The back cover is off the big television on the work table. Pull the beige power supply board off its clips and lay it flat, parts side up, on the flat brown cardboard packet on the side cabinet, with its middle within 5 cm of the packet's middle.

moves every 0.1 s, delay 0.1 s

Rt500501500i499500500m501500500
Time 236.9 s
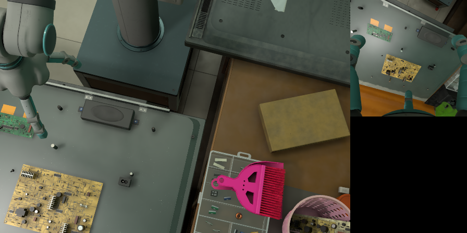C574 R420720328498600498593501465184t500394679i591553679m409553679e455616425

R500501497500502499500t500512500i490494500m510494500
R499504493499505499500
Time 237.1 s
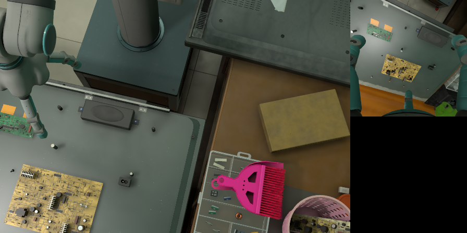C574 R420720327498600498593501463183t500399679i588551680m412551680e455616425

R498507488498509498500t500510499i491495499m509495499
R498508484498512496500t500507499i491495499m509495499
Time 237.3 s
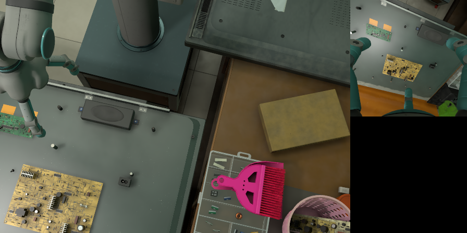C574 R420722325499600497590499457166t500407679i580546679m420546679e455617423

R498509483497515495500t500506500i490494500m510494500
R498510483497516496500t500506500i490494500m510494500
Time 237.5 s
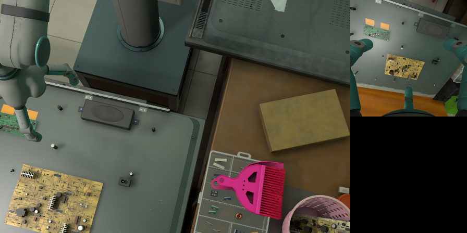C574 R419724321503600495585495447153t500412679i574543679m426543679e453619419

R498509484497517496500t500506500i489494500m511494500
R498508485497517495500t500507500i490494500m510494500
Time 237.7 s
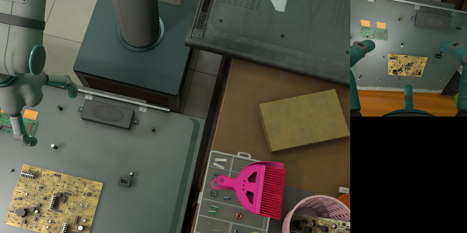C574 R419726317505600493577492437141t500416679i568539679m432539679e452620416

R499508486496516495500t500508500i490494500m510494500
R499508487496516495500t500509500i490494500m510494500
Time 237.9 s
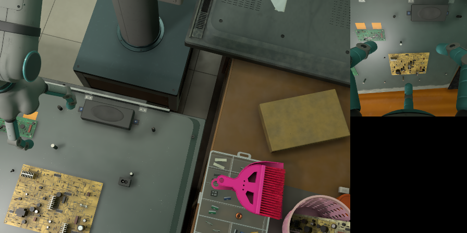C574 R419728314507599489568487428128t500421679i561535679m439535679e452621414

R498508488496517495500t500509500i490494500m510494500
R498507487497517495500t500509500i490494500m510494500
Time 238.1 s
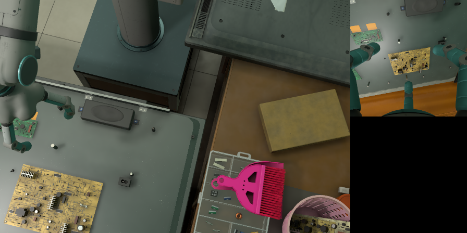C574 R419729311510598486557483420114t500427679i555532679m445532679e451622413

R499507488497517496500t500509500i490494500m510494500
R499507489496517496500t500510500i490494500m510494500
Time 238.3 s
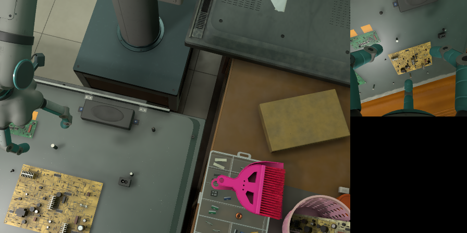C574 R418731308511598483546480413101t500433679i549528679m451528679e450623411

R499507489496517495500t500512500i489494500m510494500
R499507489497516495500t500512500i489494500m511494500
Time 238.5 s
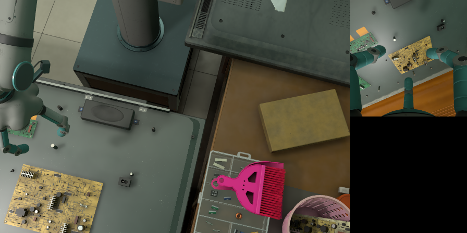C574 R418733305512597478533475409086t500440679i543524679m457524679e450623411

R499507489497516495500t500512500i489494500m511494500
R499508490497517495500t500512500i489494500m511494500
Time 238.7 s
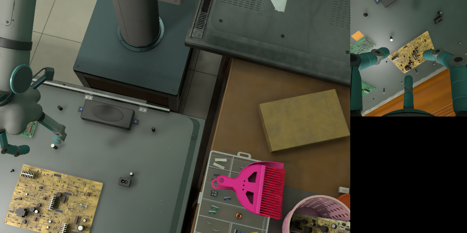C574 R418734302513596475521473406070t500448679i536521679m464521679e449624410

R498508490497517496500t500512500i489494500m511494500
R499507490496517496500t500512500i490494500m510494500
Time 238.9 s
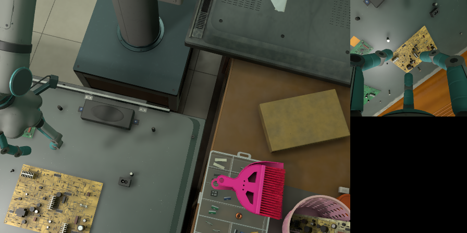C574 R418736300512595471507470405055t500456679i529517679m471517679e449625409

R500507490496517495500t500512500i495497500m505497500
R499507490497516495500t500512500i497498500m504498500
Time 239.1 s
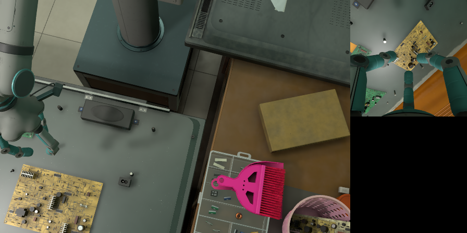C574 R418738298512594467493468406042t500464679i524514679m476514679e449625409

R499507489497516495500t500501500i497498499m503498499
R499507489496517495500t500506497i489494495m511494495
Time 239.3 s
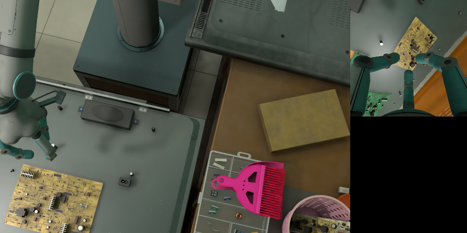C574 R417739295511593464480466408037t500469679i523513679m477513679e449626408

R500508490496517496500t500505500i499500500m501500500
R500509490497517496500t500508498i493496497m507496497
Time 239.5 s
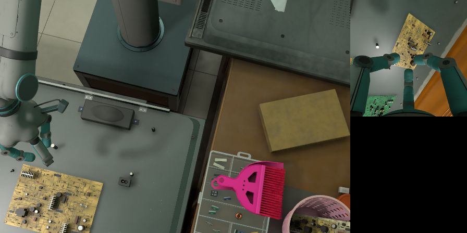C574 R417741293509591460467465412026t500472677i518510677m482510677e449626407

R499509490497517495500t500513494i486492491m514492491
R499509490497517495500t500500501i505502502m495502502
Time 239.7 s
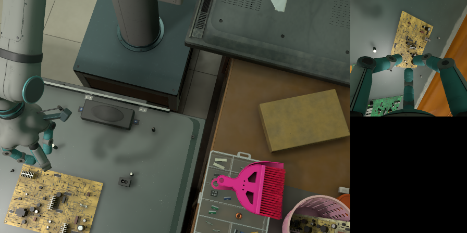C574 R417743290507590457454465418015t500478675i513508674m487508674e449627406

R500509489496517496500
R500509489496516496500
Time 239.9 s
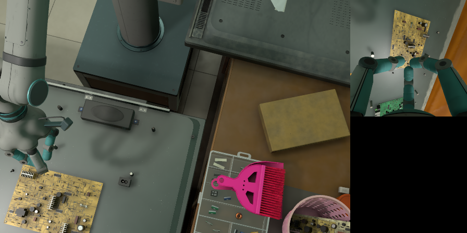C574 R417745288504589454443465426025t500476678i518510677m482510677e449628404

R500509489497516496500
R499510489497517495500
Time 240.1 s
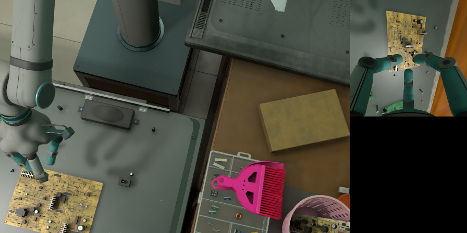C574 R416747285501588452433465434032t500474679i522513679m478513679e450629403

R500511488496517495500
R500512488496517496500
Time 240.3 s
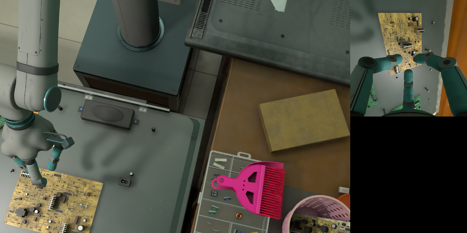C574 R416750282498586450422467447032t500474679i523513679m477513679e450630401

R499514488497517496500
R499515488497517496500
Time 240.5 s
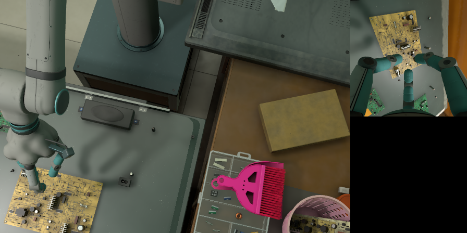C574 R416753280495586449416469456032t500474679i523513679m477513679e451632399

R499516487496516496500
R500517487496516496500
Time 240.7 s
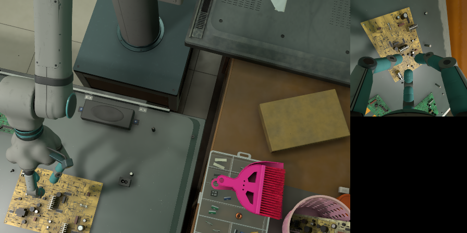C574 R416756277491585448410471468032t500474679i523513679m477513679e452635396

R500517488497512497500
R500516488498506499500
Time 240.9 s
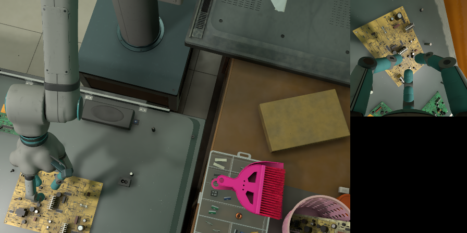C574 R416760274488584447407473477032t500474679i523513679m477513679e452637393

R499513492
hold
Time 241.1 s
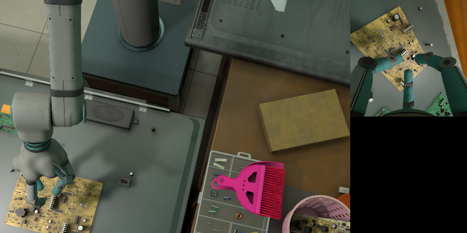C574 R415763272487584447406473479032t500474679i523513679m477513679e452640391

hold
hold
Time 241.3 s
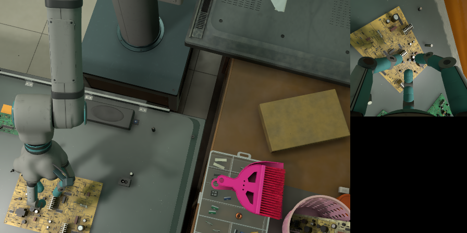C574 R415763272487584447406472479032t500474679i523513679m477513679e452640391

hold
R498506496
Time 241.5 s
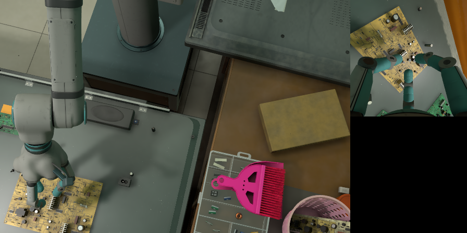C574 R415763272487584447406472479032t500474679i523513679m477513679e452640391

R496513491
R496519489
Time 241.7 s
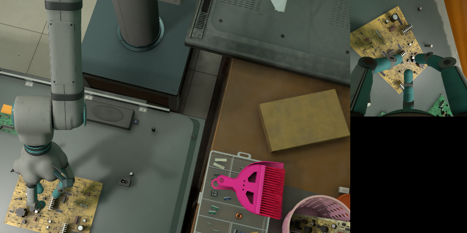C574 R414766270487584447406472479032t500474679i523513679m477513679e451643389

R496521489
R497523493
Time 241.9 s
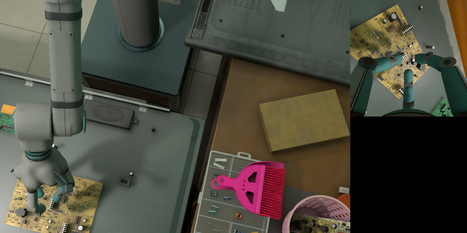C574 R413772267487584447406472479032t500474679i523513679m477513679e451647386

R498521496
R499517498
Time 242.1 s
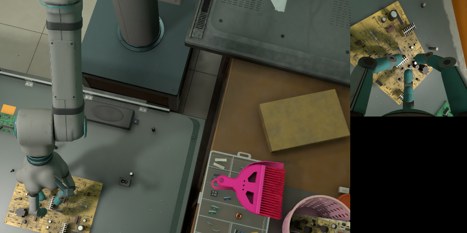C574 R413777266487584447406472479032t500474679i523513679m477513679e450650383

R500513499
R500510500
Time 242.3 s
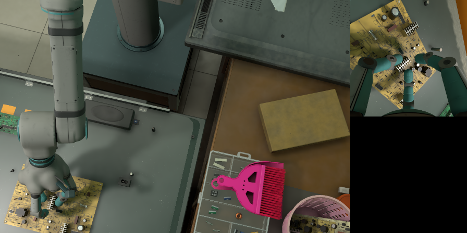C574 R413779266487584447406472479032t500474679i523513679m478513679e450652382

R500507500
hold
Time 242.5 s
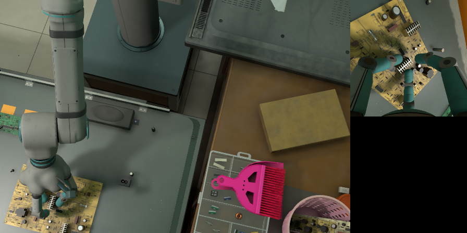C574 R413780266487584447406472479031t500474679i523513679m480513678e450653382

R500504501500500499500
Rm495501502
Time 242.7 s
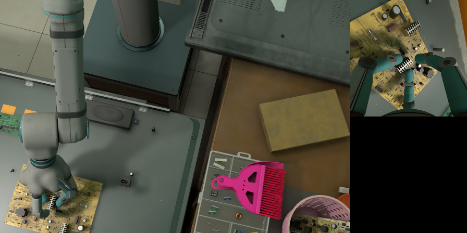C574 R413780266487584447406472479030t500474679i523513679m481513677e450653382

Rt500505500i495498500m501498502
hold
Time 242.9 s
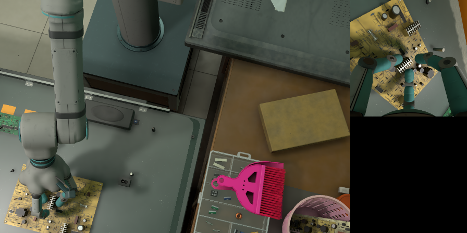C574 R413780266487584447406473479028t500475679i522512679m482513677e450652382

Rt500505500i495497499m501498501
Rt500499500i495497499m503497500
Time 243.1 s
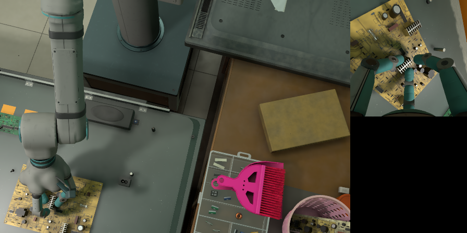C574 R413781266488584447406473479022t500479679i518511679m484511678e450653382

R500501500t500499500i496497500m502497501
Ri496498500m502497501
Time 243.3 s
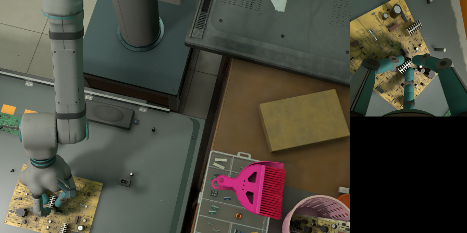C574 R413781266488584447406473479019t500478679i516509679m486510678e450653382

Ri501500500m503497500
Rt500509496i490494494m510494494
Rt500518491i478488485m520488485
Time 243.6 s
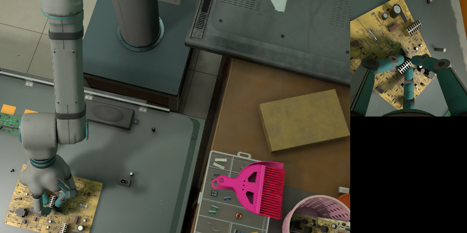C574 R413781266488584447406473479018t500478679i516509679m487509679e450653382

Rt500520489i474486482m524485481
Rt500515492i480489487m519488486
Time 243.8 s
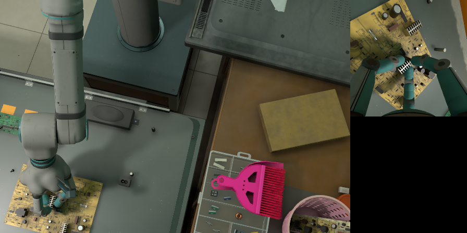C574 R413781266488584447406473479013t500481678i513507677m488508678e450653382

Ri483490489
Rt500518490i485491490m522486483
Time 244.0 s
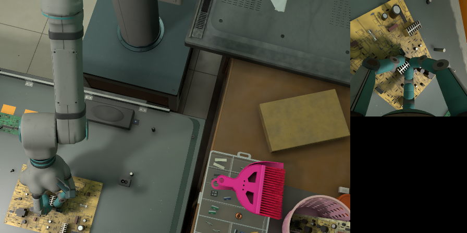C574 R413780266488583446406473479010t500480678i510505675m488508678e450653382

Rt500520488i482490487m525484480
Rt500523486i479488485m527483477
R501500501
R501497501m527482477
R500495501i480489486
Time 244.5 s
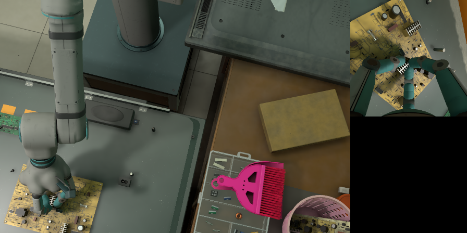C574 R413780266488583446406473479010t500481678i509505675m488508678e450653382

R500493501
R500492501
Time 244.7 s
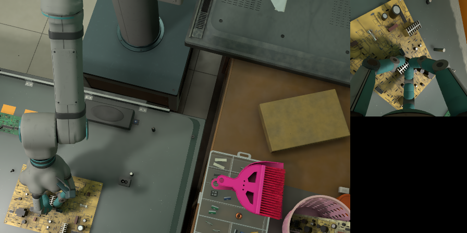C574 R413780266488584446406473479010t500481678i509505675m488508678e450653382

R500490501
R500489501
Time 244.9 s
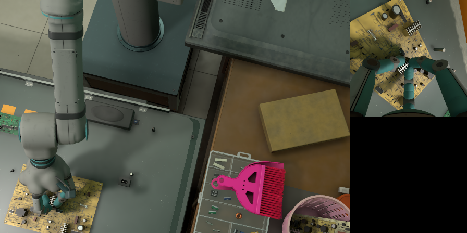C574 R413780266488584447406473479010t500481678i509505675m488508678e450653382

R500488501t500522487i477487481m526484478
R501491500
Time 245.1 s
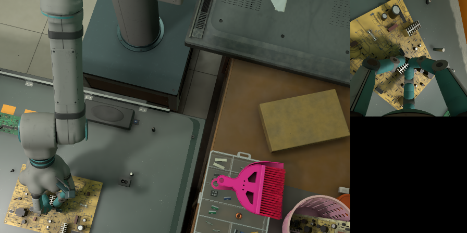C574 R413778266488584447406473479009t500481677i509505675m489508677e450651383

R501493499
R500492499
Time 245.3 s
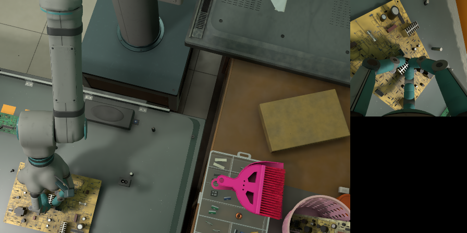C574 R413777266488584447406473479009t500481677i509505675m489508677e450650383

R500489500499500501500
R501484500498500501500
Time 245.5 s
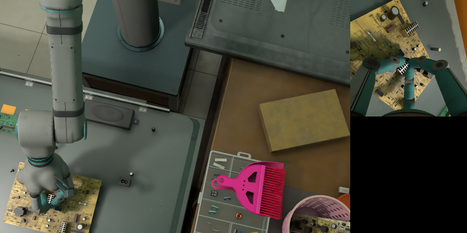C574 R413776266488584447406473479009t500481677i509505675m489508677e450649384

R502480501497500501500
R504480501496500501500
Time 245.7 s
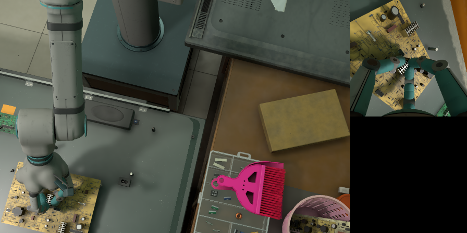C574 R413772266487583445406472480009t500481677i509505675m489508677e451647386

R507482502497500501500
R507485503498500500500
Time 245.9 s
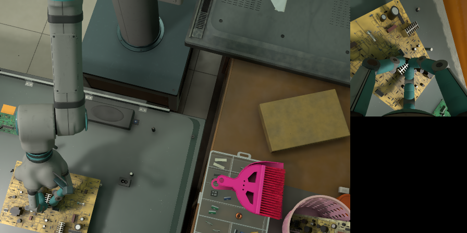C574 R414768267486581443406470480009t500481677i509505675m489508677e451645389

R506488502498500500500
R505494502498500500500
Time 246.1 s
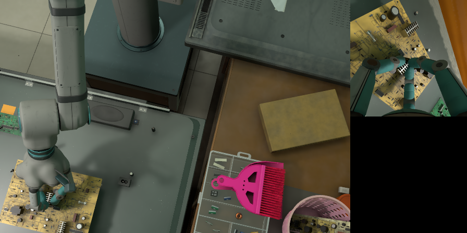C574 R416765267486580442406470481009t500481677i509505675m489508677e452644391

R503497501
Rm525482479
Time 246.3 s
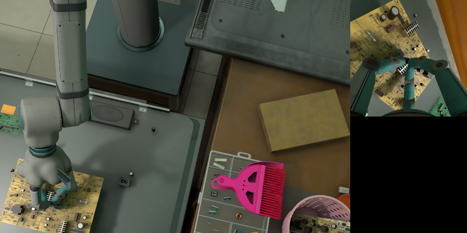C574 R417764267486579441406470481009t500481677i509505675m489508677e452644393

hold
hold
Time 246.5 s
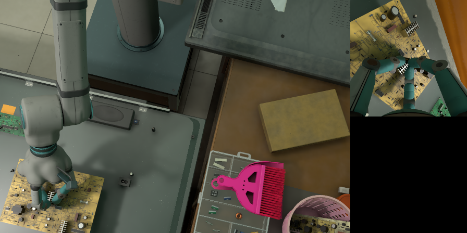C574 R417764267486579441406470481009t500481677i509505675m489508677e452644393

R506494503
R514488505
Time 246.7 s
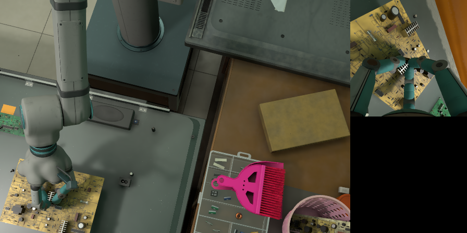C574 R418763268486579441406470481009t500481677i509505675m489508677e453644393

R523483507
R531482511500499500500
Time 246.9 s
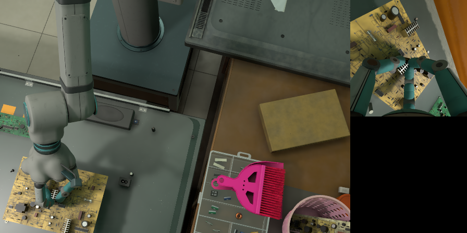C574 R423760269486579441406470482009t500481677i509505675m489508677e455642397

R540482513500497500500
R545484515500497500500
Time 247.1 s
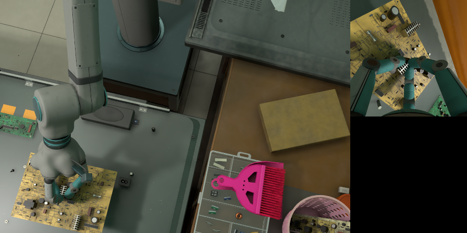C574 R431756272487579440407470480009t500481677i509505675m489508677e458640403

R548487516500497500500
R549490517500497500500
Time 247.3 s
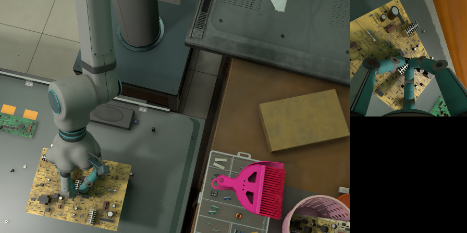C574 R442753276488579440407469478009t500481677i509505675m489508677e461639409

R550493517500496500500
R549495516500496500500
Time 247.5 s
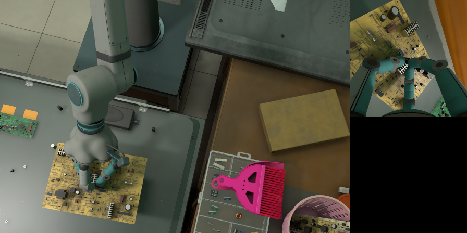C574 R453751279490579439408469476009t500481677i509505675m489508677e464639414

R549497516500496499500
R550499517501495499500e509496513
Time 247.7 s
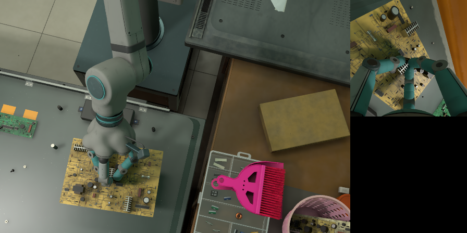C574 R467751284492579439409469472009t500481677i509505675m489508677e466639419

R550499517501495499500e509496512
R549499517500495499500e508499512
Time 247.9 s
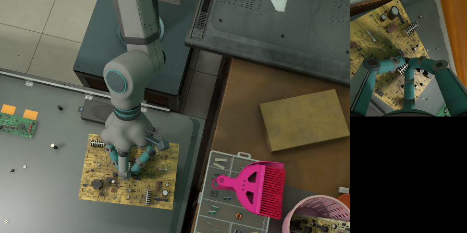C574 R475751287494579439410470470009t500481677i509505675m489508677e468639421

R549499516500495500500e508501512
R549500517500495500500e508502510
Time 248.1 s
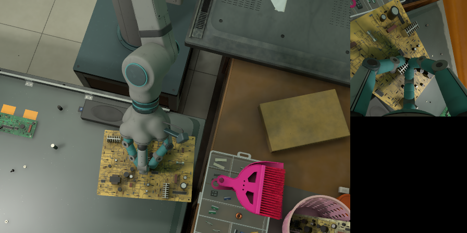C574 R486751290496579439411469467009t500481677i509505675m489508677e470639424

R550499516500495499500e508501509
R549499516500495499500e508501507
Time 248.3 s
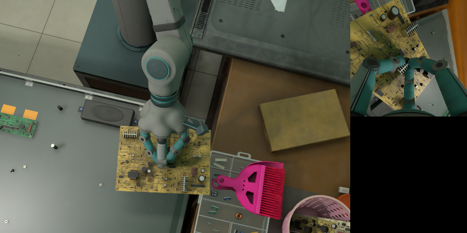C574 R497751294498579438412469463009t500481677i509505675m489508677e471640426

R550499516500495499500e508501506
R549500517500494499500e509501504
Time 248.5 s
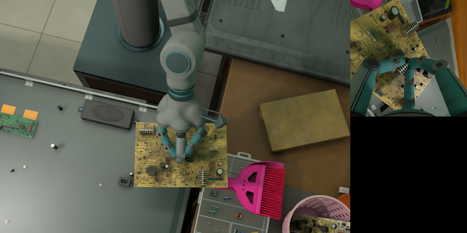C574 R511751298501579438414470460009t500481677i509505675m489508677e473641428

R549500517500494499500
R549499517500495500500
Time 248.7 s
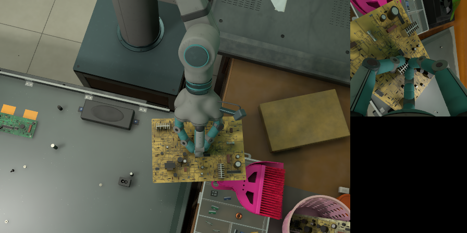C574 R519751301504579438415470457009t500481677i509505675m489508677e475641429

R549499516500495500500
R550499516500495499500
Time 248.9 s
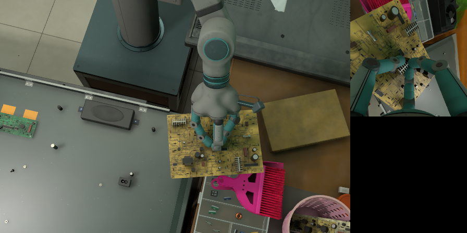C574 R530751304505578438417469454009t500481677i509505675m489508677e478642429

R549499517500496499500i477487481m524481479
R549499517500496499500
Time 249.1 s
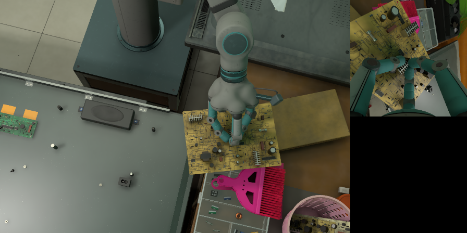C574 R542751308508578438418470451009t500481677i509505675m489508677e481643429

R549501516500496499500
R549502516500496500500
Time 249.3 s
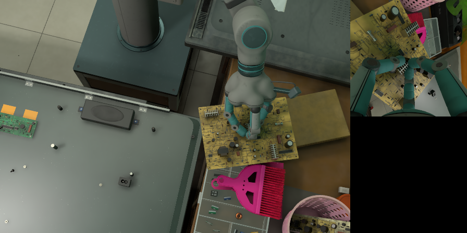C574 R553751312510578439419470449009t500481677i509505675m489508677e485644428

R549505516500496500500
R549508516500496499500
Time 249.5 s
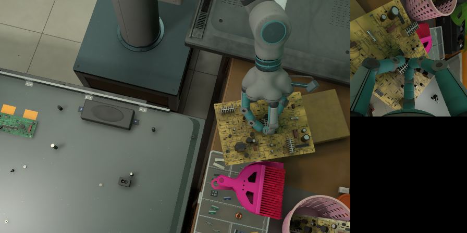C574 R566753316511578439421470447009t500481677i509505675m489508677e490646428

R547512516500497499500
R545515516
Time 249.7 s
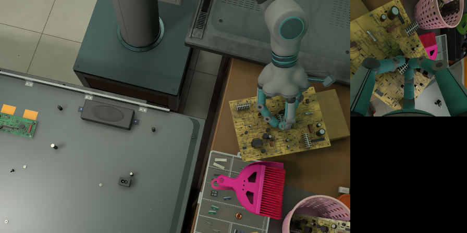C574 R574755319513578439422470445009t500481677i509505675m489508677e495649427

R539519514
R533519511
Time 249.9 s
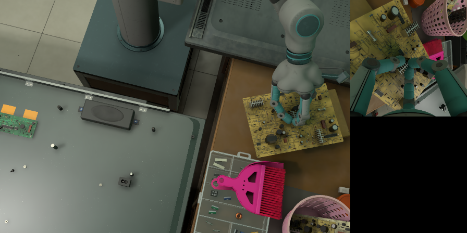C574 R583760322512579439422470445009t500481677i509505675m489508677e501653426

R524517508
R516513505
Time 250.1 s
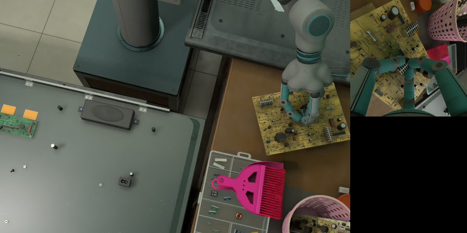C574 R589764324512579439422470445009t500481677i509505675m489508677e505657425

R507506502
R502500501
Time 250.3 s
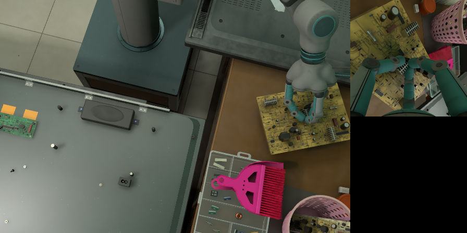C574 R591766324513578439422470445009t500481677i509505675m489508677e506659425

R500498500500499500500
R500499500500499500500
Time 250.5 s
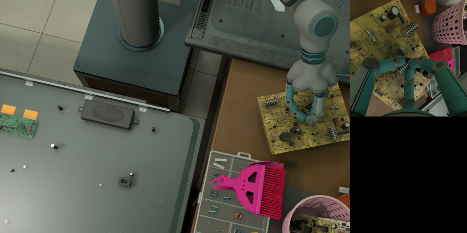C574 R591766324513578439422470445009t500481677i509505675m489508677e506658425

R500500501
R504505502
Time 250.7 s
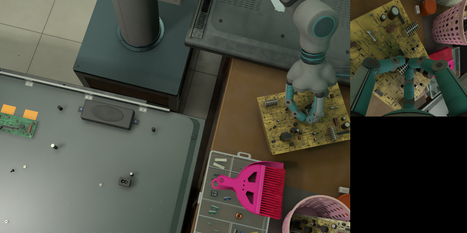C574 R591766324513578439422470445009t500481677i509505675m489508677e506659425

R508512503
R509519503
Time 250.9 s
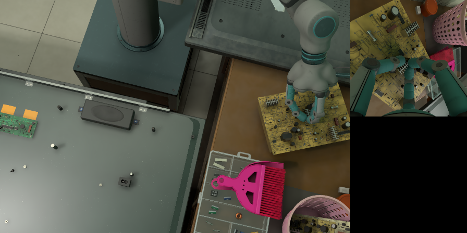C574 R593769325513579440422470445009t500481677i509505675m489508677e507661424

R509523503500499500500
R505522502
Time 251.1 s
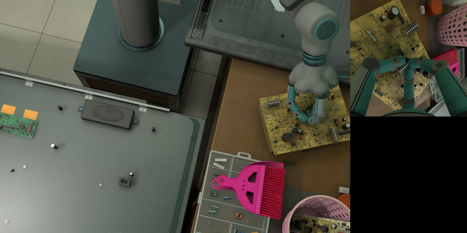C574 R595775326513579440423470444009t500481677i509505675m489508677e510664423

R502518501
R501513500
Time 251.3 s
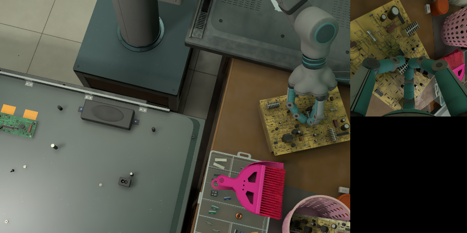C574 R595778326514579440423470444009t500481677i509505675m489508677e511667423

R500510501
R500507500
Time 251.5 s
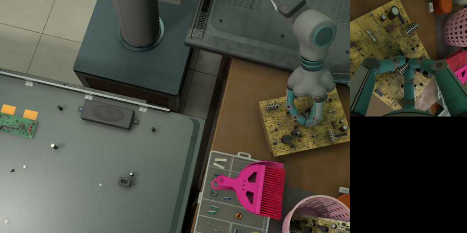C574 R596781326514579440423470444009t500481677i509505675m489508677e511668422

R500505500
hold
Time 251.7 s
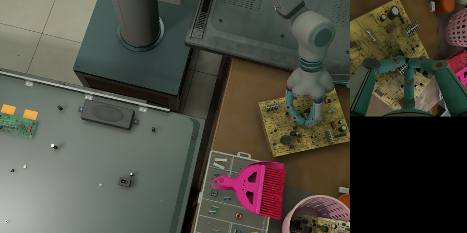C574 R596782326514578440423470444009t500481677i509505675m489508677e511669422

hold
Rt500511494i487493491m513490491
Rt500500499i499500500m501500500
R499500500t500498500i502501500m498501500
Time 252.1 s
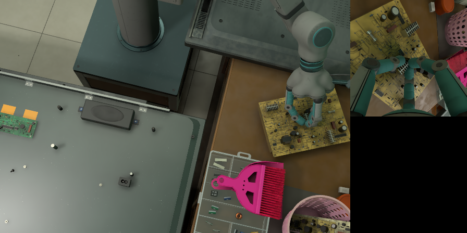C574 R596782326514578440423471444010t500480678i509505676m488509678e511669422

Rt500496500i504502500m497501500
R500500500t500497500i504502500m497501499
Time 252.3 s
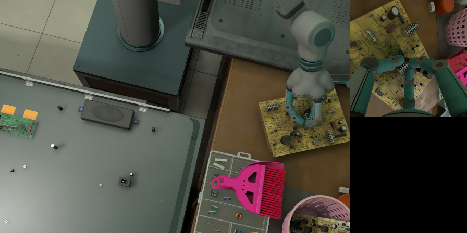C574 R596782326514578440423471444014t500478678i510506675m487510678e511669422

R500498500t500501500i501501501m500499500
R500490500t500489501i514508502m487507501
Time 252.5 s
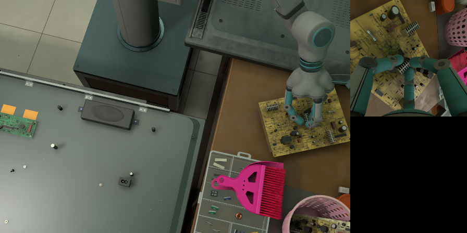C574 R595782326514579440423470444017t500477678i512507676m485510677e511669422

R499482500t500476501i525515503m476513501
R496472501t500470501i531518503m470516501
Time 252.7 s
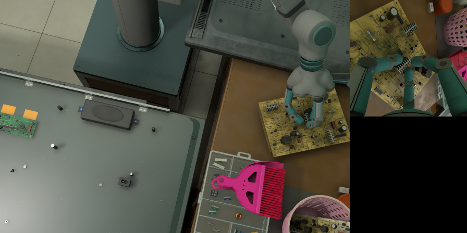C574 R595778326514578440423471444042t500465679i524513677m475516678e510667423

R492465502t500481500i523514501
R487460503t500491500e486470508
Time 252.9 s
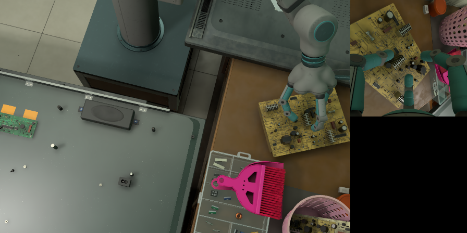C574 R594770326514578439423471444080t500448679i542524679m457525679e507662425

R482461504i505503500
R479465504i502501500m498501500
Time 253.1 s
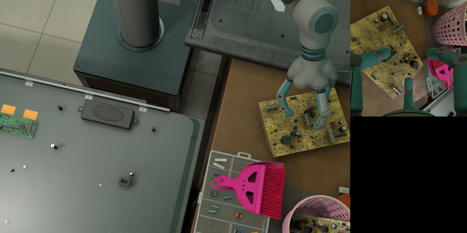C574 R590761327515578439423471444088t500445679i546527679m454527679e503655427

R478470504
R481478504
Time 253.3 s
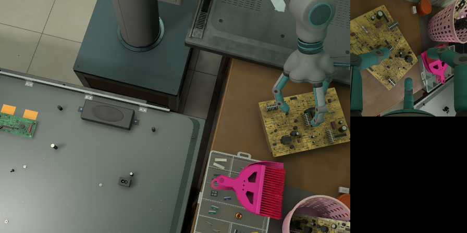C574 R585755328515578439423471444089t500445679i547527679m453527679e498650429

R486485503i501500500
R492493502
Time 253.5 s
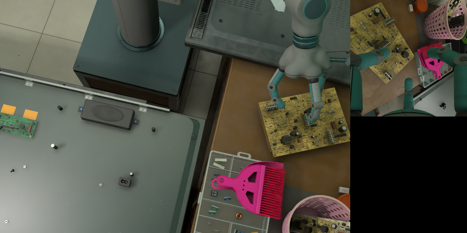C574 R582751329514578440423471444089t500445679i547527679m453527679e495647431

R497497500
hold
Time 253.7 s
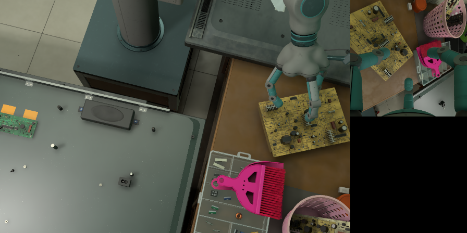C574 R581751329514578440423471444089t500445679i547527679m453527679e495646431

hold
hold
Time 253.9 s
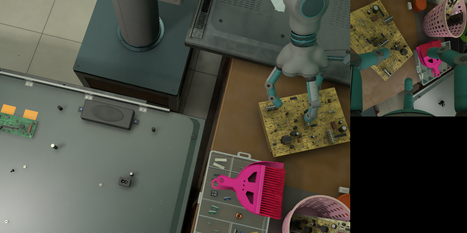C574 R581751329514579440423471444090t500445679i547527679m453527679e495646431

hold
hold
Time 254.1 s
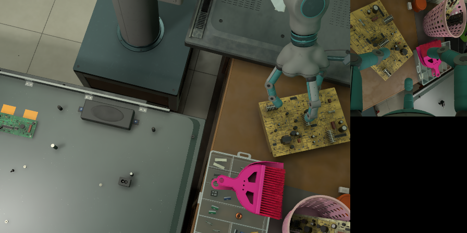C574 R581751329514579440423471444090t500445679i547527679m453527679e495647431

hold
hold
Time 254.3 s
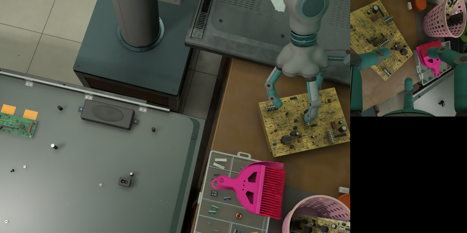C574 R581751329514579440423470444090t500445679i547527679m453527679e495647431

hold
hold
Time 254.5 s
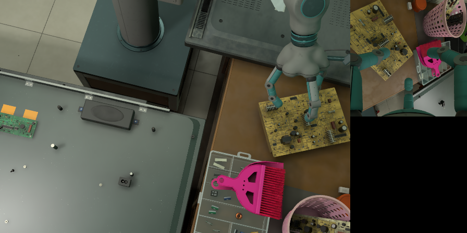C574 R581751329514579440423470444090t500445679i547527679m453527679e495647431

done
